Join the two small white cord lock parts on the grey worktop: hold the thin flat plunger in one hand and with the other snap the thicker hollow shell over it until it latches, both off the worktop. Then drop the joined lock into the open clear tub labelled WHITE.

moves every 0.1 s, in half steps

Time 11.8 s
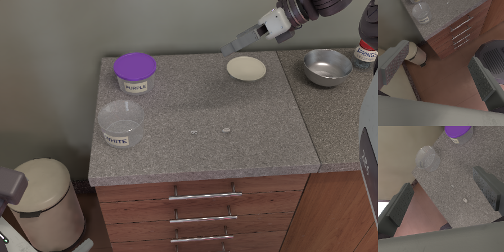C547 R523632441425565515542528586104e608532439 L455609315518566573574540446104e492549219

R501498498500500500460 L501498498500500500460
R496506501500502500460 L506502507504500499460
R488516503498506499460 L511504520507498496460
R471538509493512496460 L521512546516496490460
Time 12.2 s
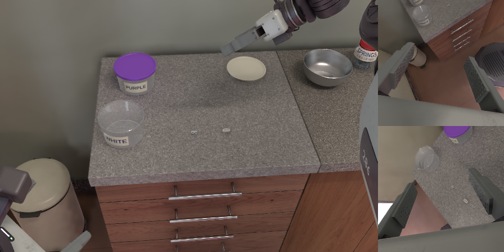C547 R522634442426565516544529585084e607533441 L456609317518564575575540448082e491550219

R455558517489520490460 L529518573525494484460
R447576518487526487460 L540526591534494480460
R450580514485530487460 L540526602538494479460
R461576501484532485463 L542526603540492478466
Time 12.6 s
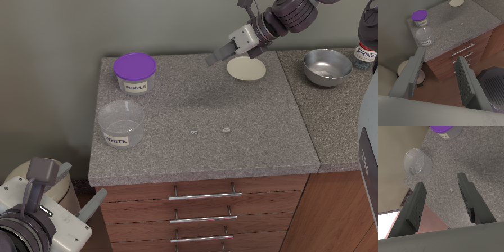C547 R512648445434572521560532574049e595544449 L463614335522545587582539459046e488565220

R476568485482532486500 L544524603538492477500
R488562476482532484500 L546524600538492477500
R493564471482534484500 L546524600540492476500
R494564473482534484500 L541524599540492478500
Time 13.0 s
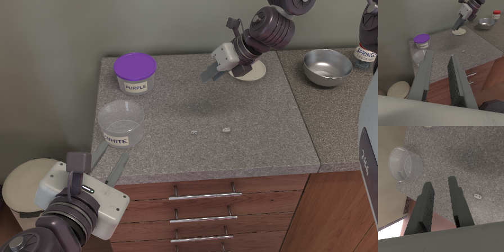C547 R508661441447581525577533555025e584556454 L471619354523519595590534472025e485586228

R491564471482536484500 L540524602540492478500
R492562473482536484500 L538524600538490479500
R493562471482536484500 L540526600538492477500
R496562472483534481500 L539524596538490477500
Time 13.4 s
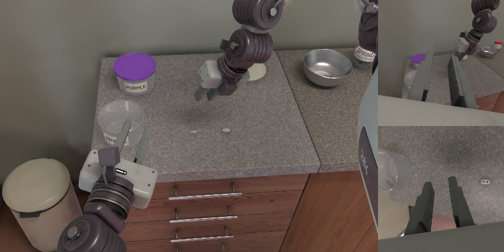C547 R506673436461589525590530532025e575575456 L478624373519493598595526483025e487608242

R495562470483534481500 L539524596540492476500
R495562470484534483500 L540524593538492479500
R496562472484530485500 L535524590536492479500
R497554478489522488500 L530520575531492483500
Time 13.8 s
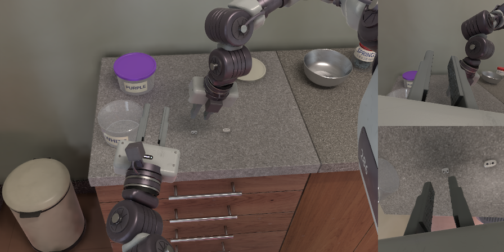C547 R505685431475595521597523510025e565592454 L484629391511467594599514493025e497629262

R498540484492514492500 L525516554524494486500
R502524491497508497500 L515506529515496492500
L509502510
hold
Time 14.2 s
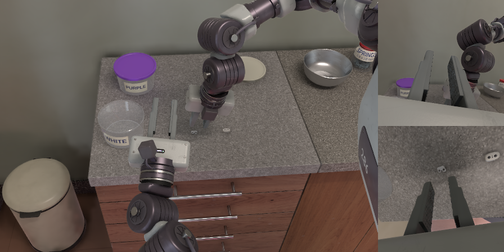C547 R504689430479596520598521505025e562598452 L487630396508459591599510496025e505637273

hold
hold
hold
R501496498
L503496497
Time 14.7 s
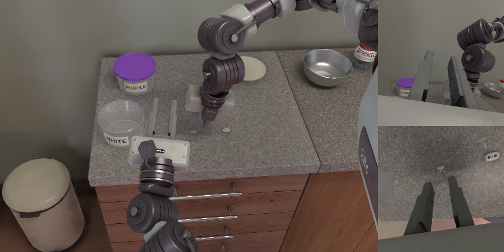C547 R504689430479596520598521505025e562598452 L487630397508459591599510496025e505637273

hold
R501496498
hold
L503498497
R501500498498500499500
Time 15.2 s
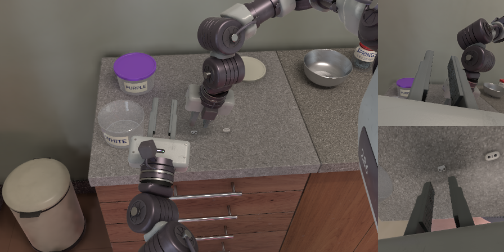C547 R504689430479596520598521505025e562598452 L487630396508459591599510496025e505637273

R501506498495498495500
R500514500489498488500
R498524500483496481500
R496530501480496476500
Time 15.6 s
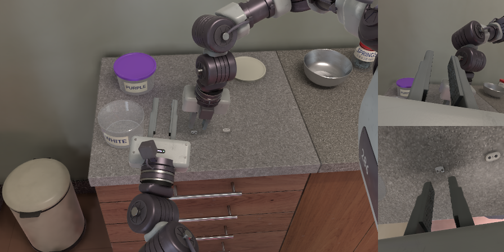C547 R504692430487598512599513505025e561598451 L487630396508459591599510496025e505637273

R496536501478496474500
R498536500480496476500
R500532498486496485500
R503526497
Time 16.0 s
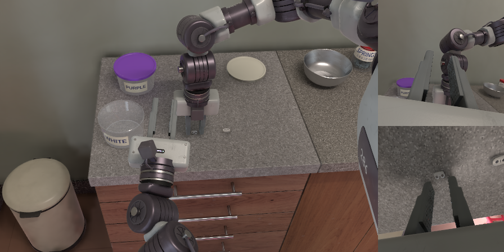C547 R503699430500600500600500507025e555603448 L487630396507459591599510496025e505637273

R504516499498500499500
hold
hold
hold
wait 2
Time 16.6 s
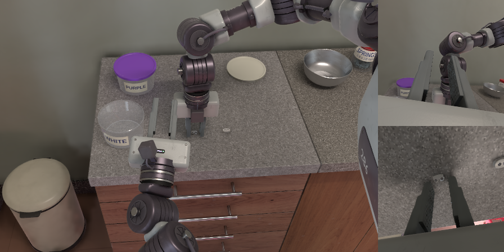C547 R503701431500600499600500507025e555605448 L487630396508459591599510496025e505637273

R501496496
hold
R501498496
hold
hold
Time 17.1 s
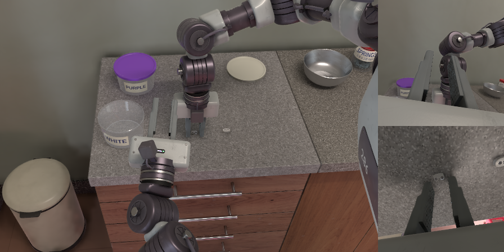C547 R503701430500600500600500507025e555605448 L487630396508459591599510496025e505637273

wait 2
R502502500502496500500
R502508500502494500500
R502510500502492500500
R502510500500496500500
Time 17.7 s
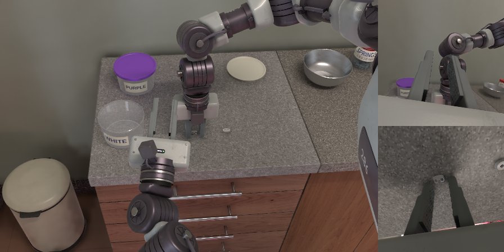C547 R503702430500600500600500510025e554606447 L487630396508459591599510496025e505637273

R502508500
R501498498
hold
hold
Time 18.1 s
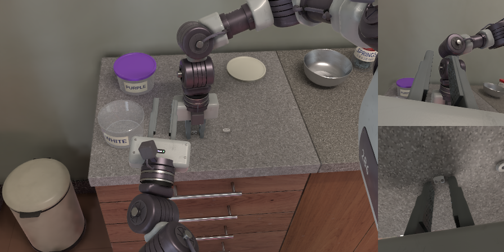C547 R503703430500600500599500511025e554606447 L487630396508459591599510496025e505637273

hold
hold
hold
R502498500500500500484
hold
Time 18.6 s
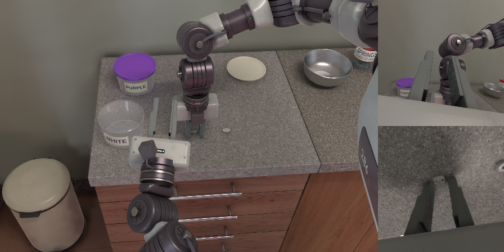C547 R503703430500600500599500511022e554606447 L487630396508459591599510496025e505637273

R502500500
hold
hold
hold
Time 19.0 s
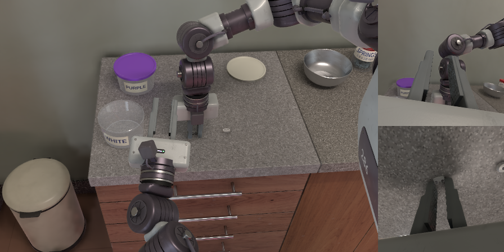C547 R503703431500600500599500510015e554606447 L487630396508459591599510496025e505637273

R503500497500498500494
R503498497
R503490497
R501480498
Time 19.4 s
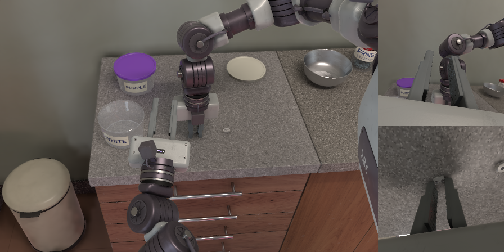C547 R503702430500600500599500511015e554606447 L487630396508459591599510496025e505637273

R499460494494502501500
R495446487486502501500
R491432478476502502500e504460516
R486426468467502501500e499456515
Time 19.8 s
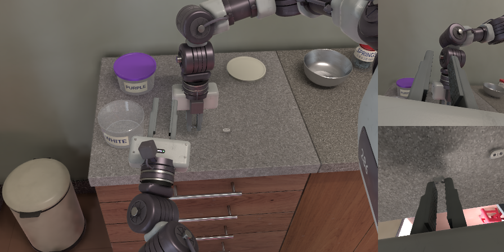C547 R502692428499599490599502510015e555601450 L487630396508459591599510496025e505637273

R484422465461502501500e497458513
R483420463459502501500e498462511
R483420463457502502500e496468509
R483420463457502502500e496466507
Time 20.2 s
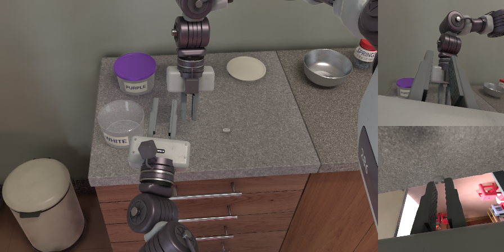C547 R498678421498593464600505508015e556592452 L487630396508459591599510496025e505637273

R484420465457502500500e493472504
R483416463459502501500e491472504
R483416463459504501500e490478502
R483414463459504501500e486476503
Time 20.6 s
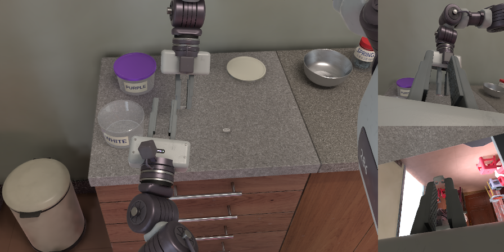C547 R495662415496581441600508504015e556587453 L487630396508459591599510496025e505637272

R484416465457502502500e484478500
R484416465457502502500e480480501
R484414467457502502500e481482498
R484414467459502501500e481484498 L502500500
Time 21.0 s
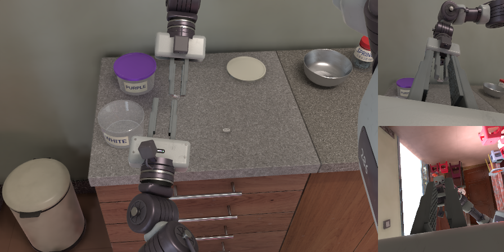C547 R491647409494562422600509500015e554582453 L487630396508459591599510496025e505637272

R485418469461502501500e483486496 L505506511
R487422470463502500500 L504516528
R490438476469502501500 L506526554
R494458483480502501500 L506530570
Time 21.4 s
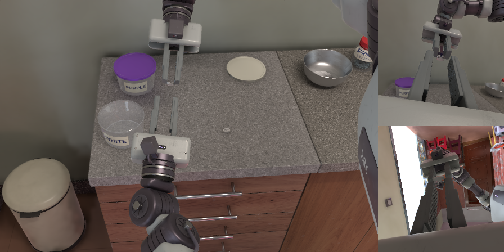C547 R488634405493544410599510497015e552580453 L487634403508459591599510496025e507637279

R498478490490500500500 L508520568
R501490496496500501500 L505508550
L503498524
hold
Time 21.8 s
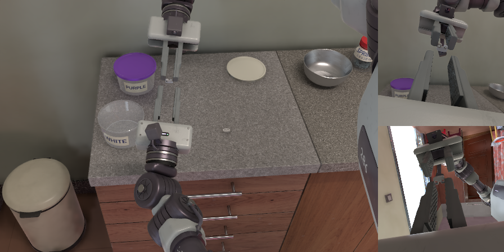C547 R488632405493541409599510496015e552581453 L488636412508459591599510496025e511636292

L501498498
hold
hold
hold
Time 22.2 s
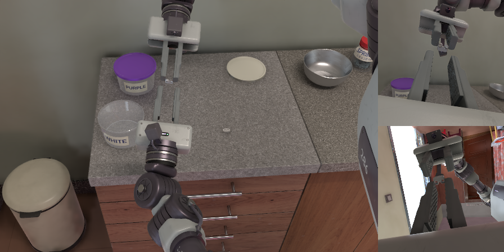C547 R488632405493541409599510496015e552581453 L488636412508459591599510496025e511636292

hold
L503496495
R504498493
hold
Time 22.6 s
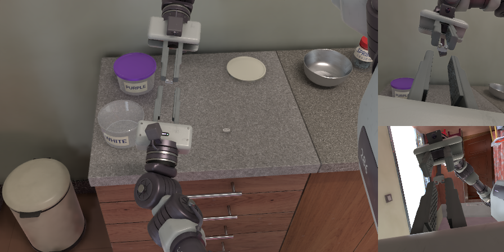C547 R488632404493541409599510497015e552581453 L488636412508459591599510496025e511636292

hold
hold
L503494503
L502492510
L503488514
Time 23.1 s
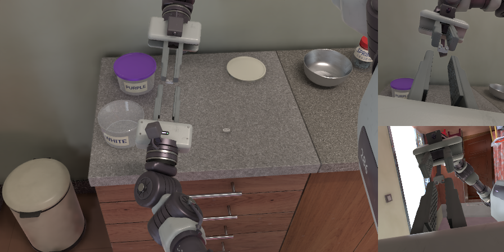C547 R488632404493541409599510496015e552581453 L488635413508459591599510496025e511636293

L503490512
L503492505
L502496501
L501496498
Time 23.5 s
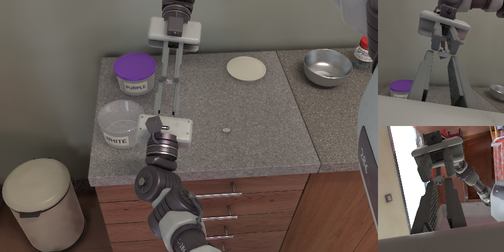C547 R488632404493541409599510496015e552581453 L488634415508459591599510496025e511635295

hold
hold
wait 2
R503498495 L503498495
hold
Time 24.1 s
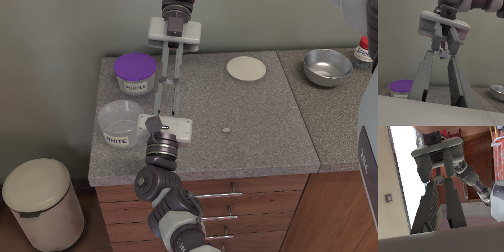C547 R488632404493541409599510497015e552581453 L488634415508459591599510496025e511635294

hold
L503498497
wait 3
L503496497500500500484
hold
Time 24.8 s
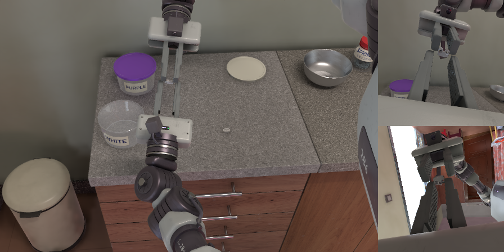C547 R488632404493541409599510496015e552581453 L488634415508459591599510496023e511635294

hold
L501498498
hold
hold
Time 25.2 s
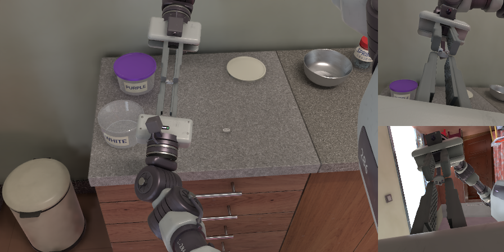C547 R488632404493541409599510496015e552581453 L488634415508459591599510496014e511635294

L503498497500500500494
hold
L503498497500500500504
hold
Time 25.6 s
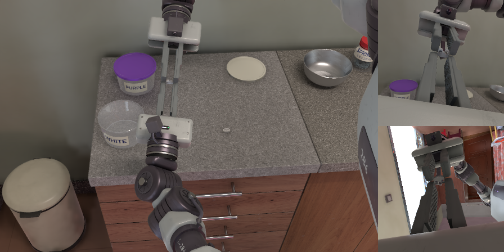C547 R488632404493541409599510497015e552581453 L488634415507459591599510496014e511635294

hold
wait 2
R503498495500500500510
R503498495500500500508
hold
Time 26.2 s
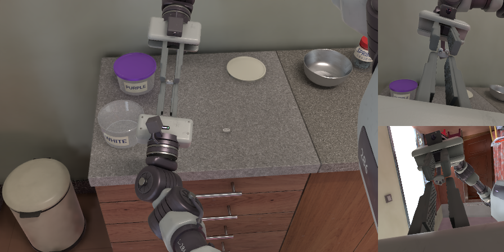C547 R488632404493541409599510497022e552581453 L488634415508459591599510496014e511635294

hold
R504494499500500500506
R505488505
R510490516504500499500
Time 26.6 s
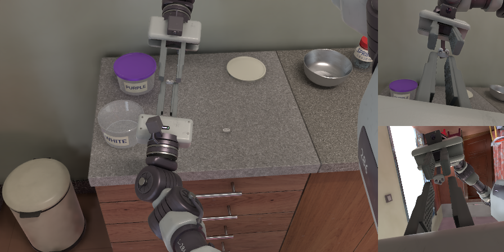C547 R488632405493541409599510497028e552580453 L488634415508459591599510496014e511635294

R518502525512500499500e500478502
R530526530522500499500e513478505
R539552528531498499500e524482507
R548572528539498499500e532492507
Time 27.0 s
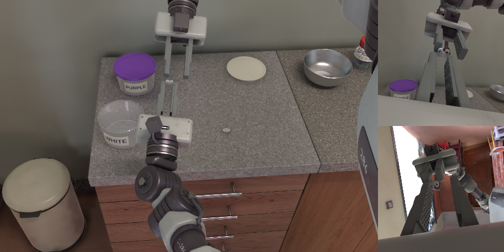C547 R492636411493551414600509498031e555577454 L488634415508459591599510496014e511635294

R551584525543498498500
R549584528545498498500
R550588529545498498500
R548584530543498498500
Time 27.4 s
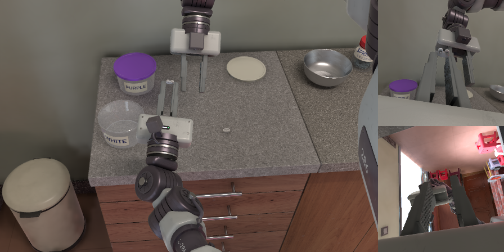C547 R501652416496573432600508502031e562576456 L488634415508459591599510496014e511635294

R550582529543500498500
R550580531543500498500
R550582531545498500500
R549582534545498500500
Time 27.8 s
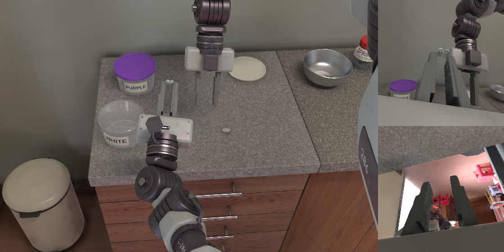C547 R511668422497589454600505504031e568576456 L488634415508459591599510496014e511635294

R549580534545498498500
R551578533545498498500
R549578534545498498500
R546578530541498499500
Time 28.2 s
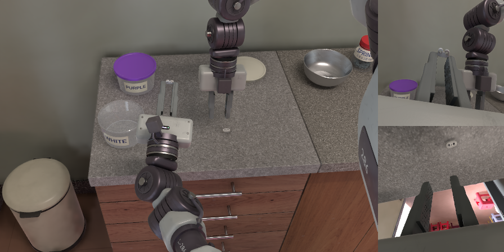C547 R519683428499598480600502507031e568578456 L488634415508459591599510496014e511635294

R541578527537500500500
R531568519527500500500
R519554512516500500500
R508532506
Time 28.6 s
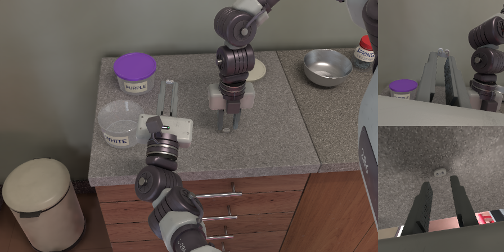C547 R525697433500600499600500508031e565583455 L488634415507459591599510496014e511635294

R504514501
R501502498
hold
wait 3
R500498500
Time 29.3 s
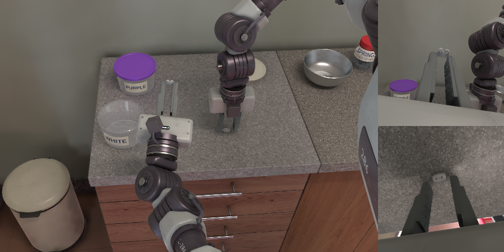C547 R526699433500600500600500508031e564584455 L488634415507459591599510496014e511635294

hold
R500496500502500500500
hold
R500498498
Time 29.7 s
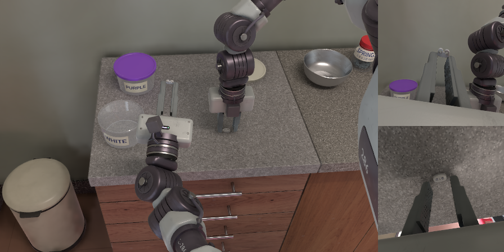C547 R525699433500600500600500508031e564584455 L488634415508459591599510496014e511635294

hold
R501500498
R501508498
R501516498500498500500
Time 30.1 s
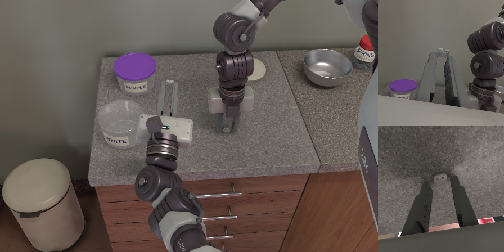C547 R525699433500600500600500508031e564585455 L488634415508459591599510496014e511635294

R501520498
R503516497500498500488
R501510498
R501504498
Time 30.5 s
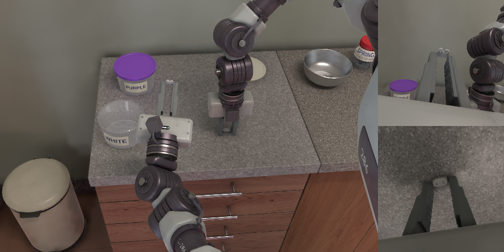C547 R525703433500600500600500509024e562586454 L488634415507459591599510496014e511635294

hold
hold
L501498498
R501500498500500500497
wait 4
R501492498
R500480498498500500500
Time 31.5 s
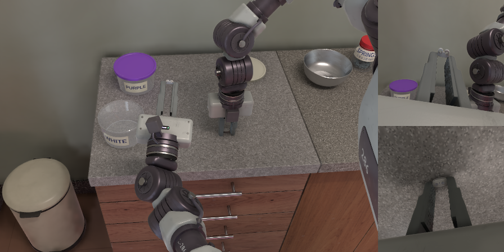C547 R525703433500600500600500509021e562586454 L488634415508459591599510496014e511635295

R494458493492502502500
R487440487486502501500
R476426475476502502500
R466418467467500501500
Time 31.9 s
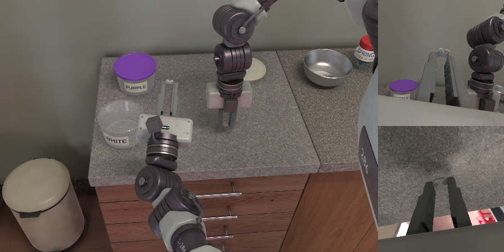C547 R523693431499600492600501508021e566582455 L488634415508459591599510496014e511635294

R458412462462500503500
R456412463459500501500
R456410461459502501500
R456410461457502502500
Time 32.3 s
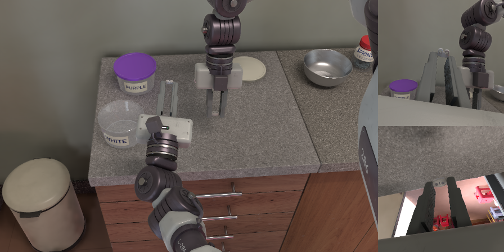C547 R515677425498594467600505507021e568578456 L488634415507459591599510496014e511635294

R456408461457502502500
R456408461457502502500
R456406461457500502500
R456406463459500501500
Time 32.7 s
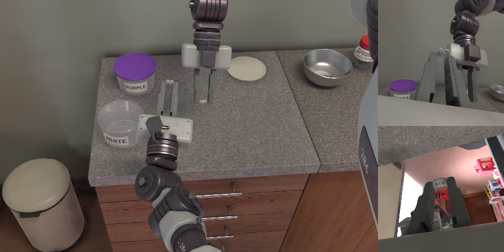C547 R506660418496582443600508504021e566577456 L488634415508459591599510496014e511635294

R456406463459502501500
R456406463459502501500e462496496
R456406463457502502500
R457406465458500504500
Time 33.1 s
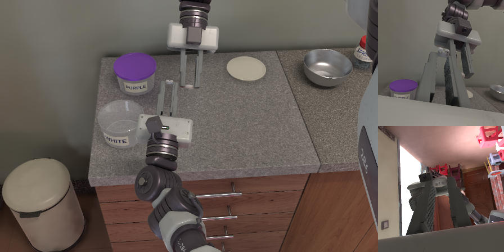C547 R497642412494564424600509501021e561576455 L488634415507459591599510496014e511635294

R461412464460500503500
R463422465464500502491
R471448466473502500500
R480476468482502500500
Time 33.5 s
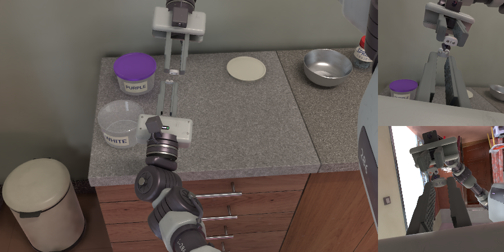C547 R490628406493545411599511498021e555576454 L488634415507459591599510496014e511635294

R491500471
R497506478
R501506487
R503502493500500500500
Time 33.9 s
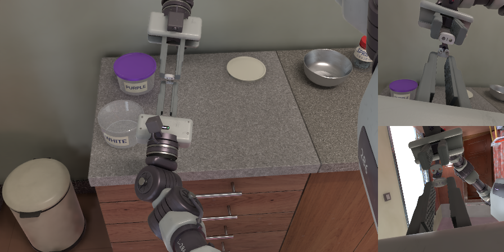C547 R488629403493541409599511497021e555578454 L488634415508459591599510496014e511635294

hold
hold
hold
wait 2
R505500495
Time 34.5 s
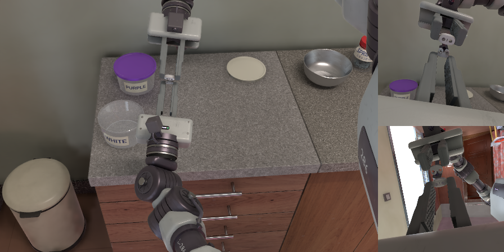C547 R488629403493541409599511497021e554578454 L488634415508459591599510496014e511635294

hold
hold
hold
R504502499
R502508501
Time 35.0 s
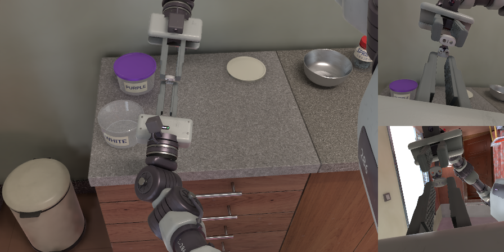C547 R488629403493541409599511497021e555578454 L488634415508459591599510496014e511635294

R502510501
R502510501
hold
hold
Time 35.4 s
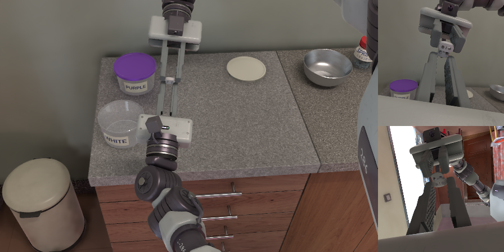C547 R488631404493541409599511497021e554579454 L488634415508459591599510496014e511635294

hold
R501500498 L503494495
R501502498
R502504500 L503492493
R502504500 L503492493
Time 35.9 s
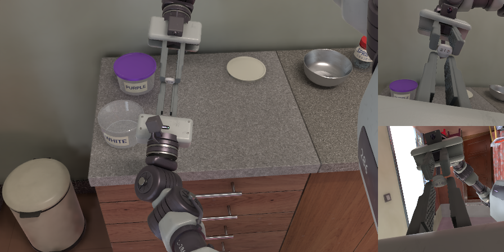C547 R488632404493541409599511497021e553579454 L488634415507460591599510496014e511635294

R502504500 L503490493
R502506501 L503488493
R502506501502500501500
hold
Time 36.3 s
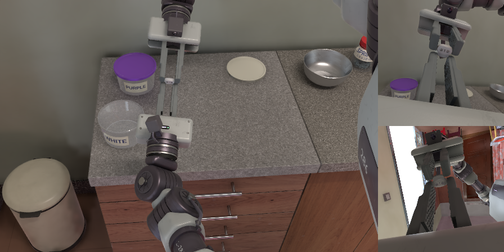C547 R488632404493540408599511497021e553579454 L488634415507461592599510496014e510635293

hold
R504506501 L504484493
R504508501
hold
R503510503 L504482493
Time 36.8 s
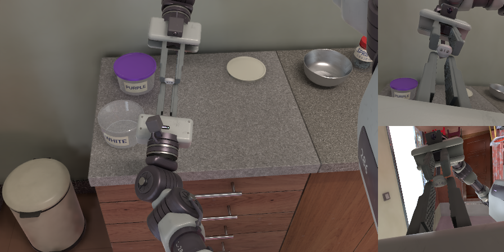C547 R488632404493539408599512498021e553579454 L488634415507461592599509496014e510635292

hold
hold
hold
R502504501 L503486493
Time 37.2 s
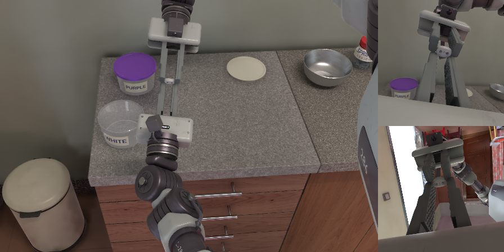C547 R488632404493539408599512498021e552579453 L488634414507461592599509496014e510635292

R504502499 L503488495
R504500499 L503490495
R503498497 L503494497
R503496497 L501496498
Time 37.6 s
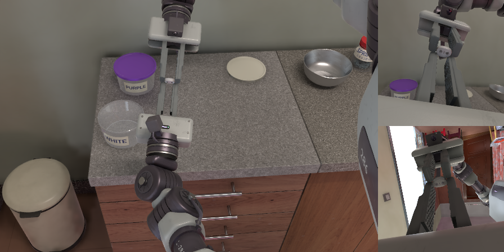C547 R488632404493540409599511497021e553579454 L488634415507460591599510496014e510635293

R503496495 L501498498
R503496495 L501500498
hold
hold
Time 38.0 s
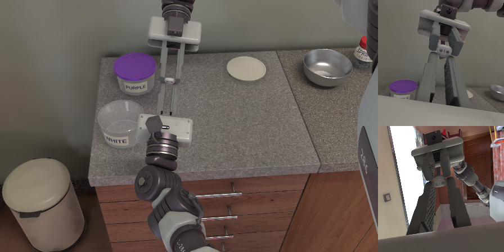C547 R488632404493541409599511497021e553579454 L488634415508459591599510496014e511635294

hold
L503498497500500500510
hold
hold
hold
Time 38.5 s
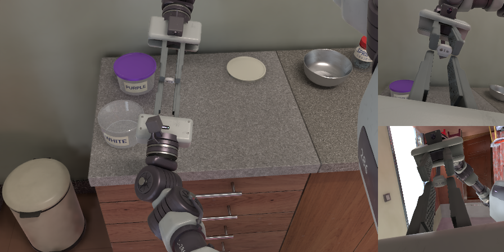C547 R488632404493541409599511497021e553579454 L488634415508459591599510496024e511635294

R503498497500500500507 L501498496500500500506
R502498500502502500500 L502502491
R499500502506502501500 L502504481
R488512509515506503500 L503506460
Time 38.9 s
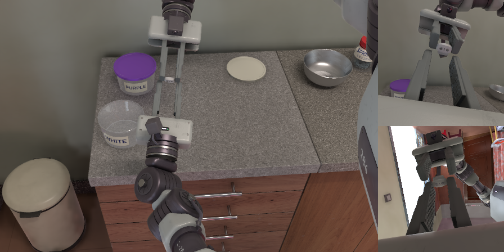C547 R488632404492542410599511497021e554579454 L488634414508459591599510496030e511635293

R476526514525508502500 L504504437
R467542518533512503500 L509494414
R461550519540514503500 L512484401
R460556522542516505500 L514478394
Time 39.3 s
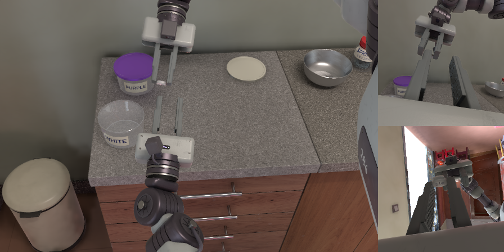C547 R482639408486558420599514493021e553578454 L489634400507460591599510497030e508638276

R458556524542516505500 L514478402
R459556526542516505500 L513482423
R459556528544516504500 L510488446
R459556528544516504500 L506492472
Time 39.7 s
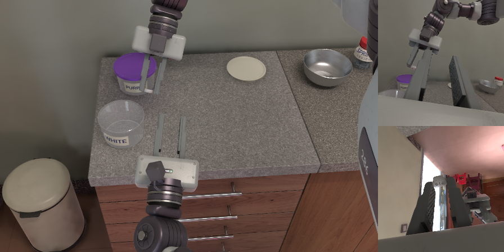C547 R474650413478577440597518487021e551579453 L491631385507460591599510497030e506638260

R460554530542516505500e472502492 L504496489
R459552528542516505500
R457550528543514507500
R459550528544514504500
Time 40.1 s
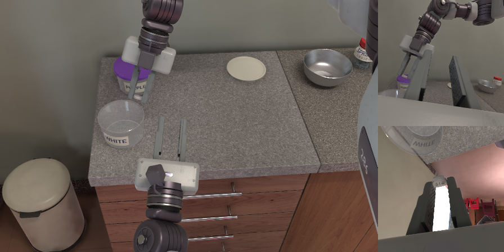C547 R466660419471589465595525484021e546580451 L491631384507459591599510496030e506637259

R462548529544514504500
R462548529544516504500
R462546529542516505500
R464546529542516505500
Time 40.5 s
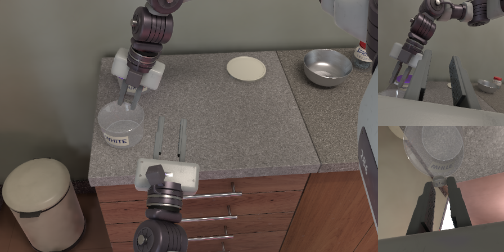C547 R458669425467594493593532483021e537583448 L491631384507459591599510496030e506638259

R466544529540514503500
R474532520531512503500
R483520514521508503500
R493508506513504503500
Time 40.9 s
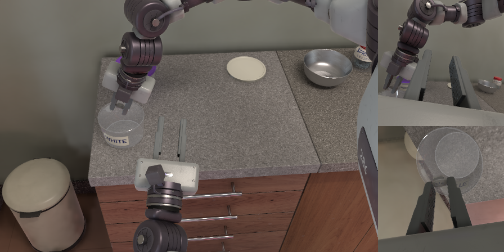C547 R453676429466593516591537482021e529587443 L491631384507459591599510496030e506638259

hold
hold
hold
R501498498
hold
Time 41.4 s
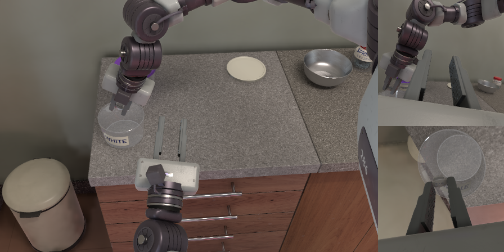C547 R452677430465592518591538483021e528588442 L491631384507459591599510496030e506638259

hold
R500498500
hold
hold
hold
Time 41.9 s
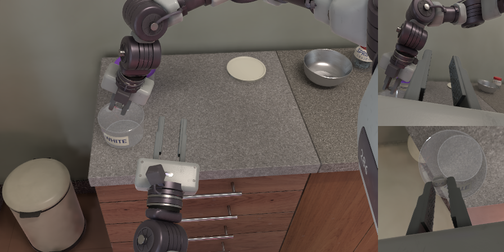C547 R452677430465592518591538483021e528588442 L491631384507459591599510496030e506638259

R502518500
R501538504
R499562506
R496570509500500500500
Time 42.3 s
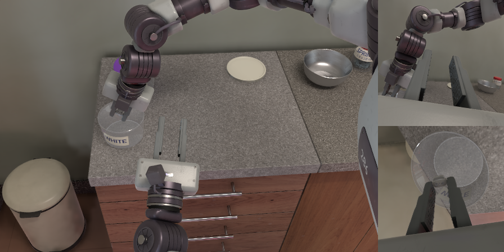C547 R452685431466592518591537483021e527591441 L491631384507459591599510496030e506638259

R498568509
R499556506e486524483
R501532504e487514487
R502512500500500500500
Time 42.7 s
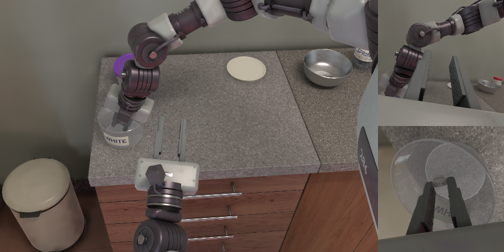C547 R451695433466592518591537483021e526596438 L491631384507459591599510496030e506638259

hold
hold
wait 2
R501496498502500500513
hold
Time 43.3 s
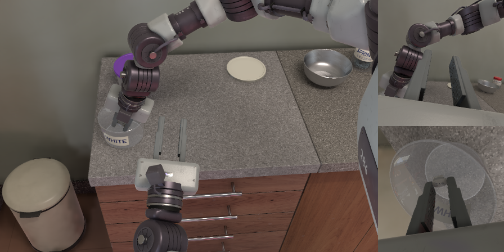C547 R451695433466592518591537483022e525596438 L491631384507459591599510496030e506637259

hold
hold
R503494497
R505474497
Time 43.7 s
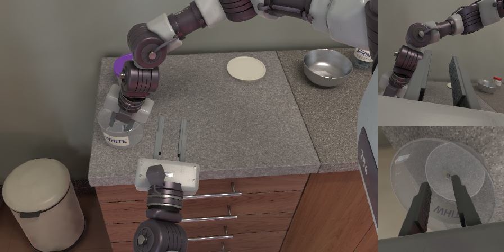C547 R451695432466592518591537483034e525596438 L491631384507459591599510496030e506637259

R507450494
R513416493
R516398490
R515402492
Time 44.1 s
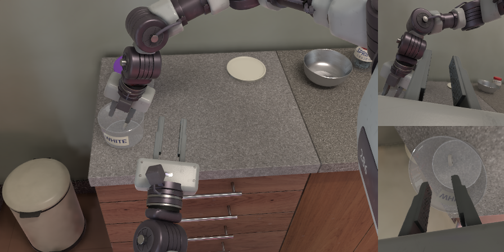C547 R453682432466592518591537483034e528590442 L491631384508459591599510496030e506637259

R513422493
R509454494
hold
hold
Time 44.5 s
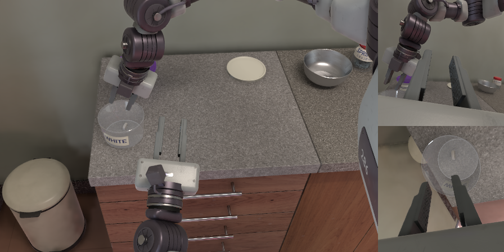C547 R454672431466592518591537483034e530585443 L491631384507459591599510496030e506638259

hold
hold
hold
hold
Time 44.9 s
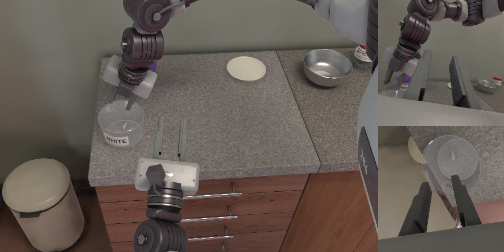C547 R454672431466592518591537483034e529585443 L491631384507459591599510496030e506637259

hold
hold
hold
hold
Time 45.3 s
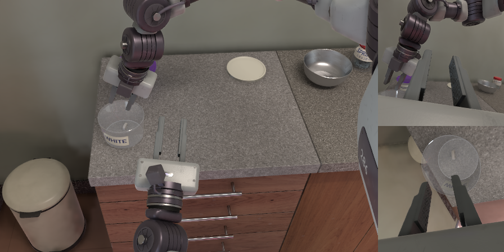C547 R454672431466592518591537483034e529585443 L491631384507459591599510496030e506637259

done
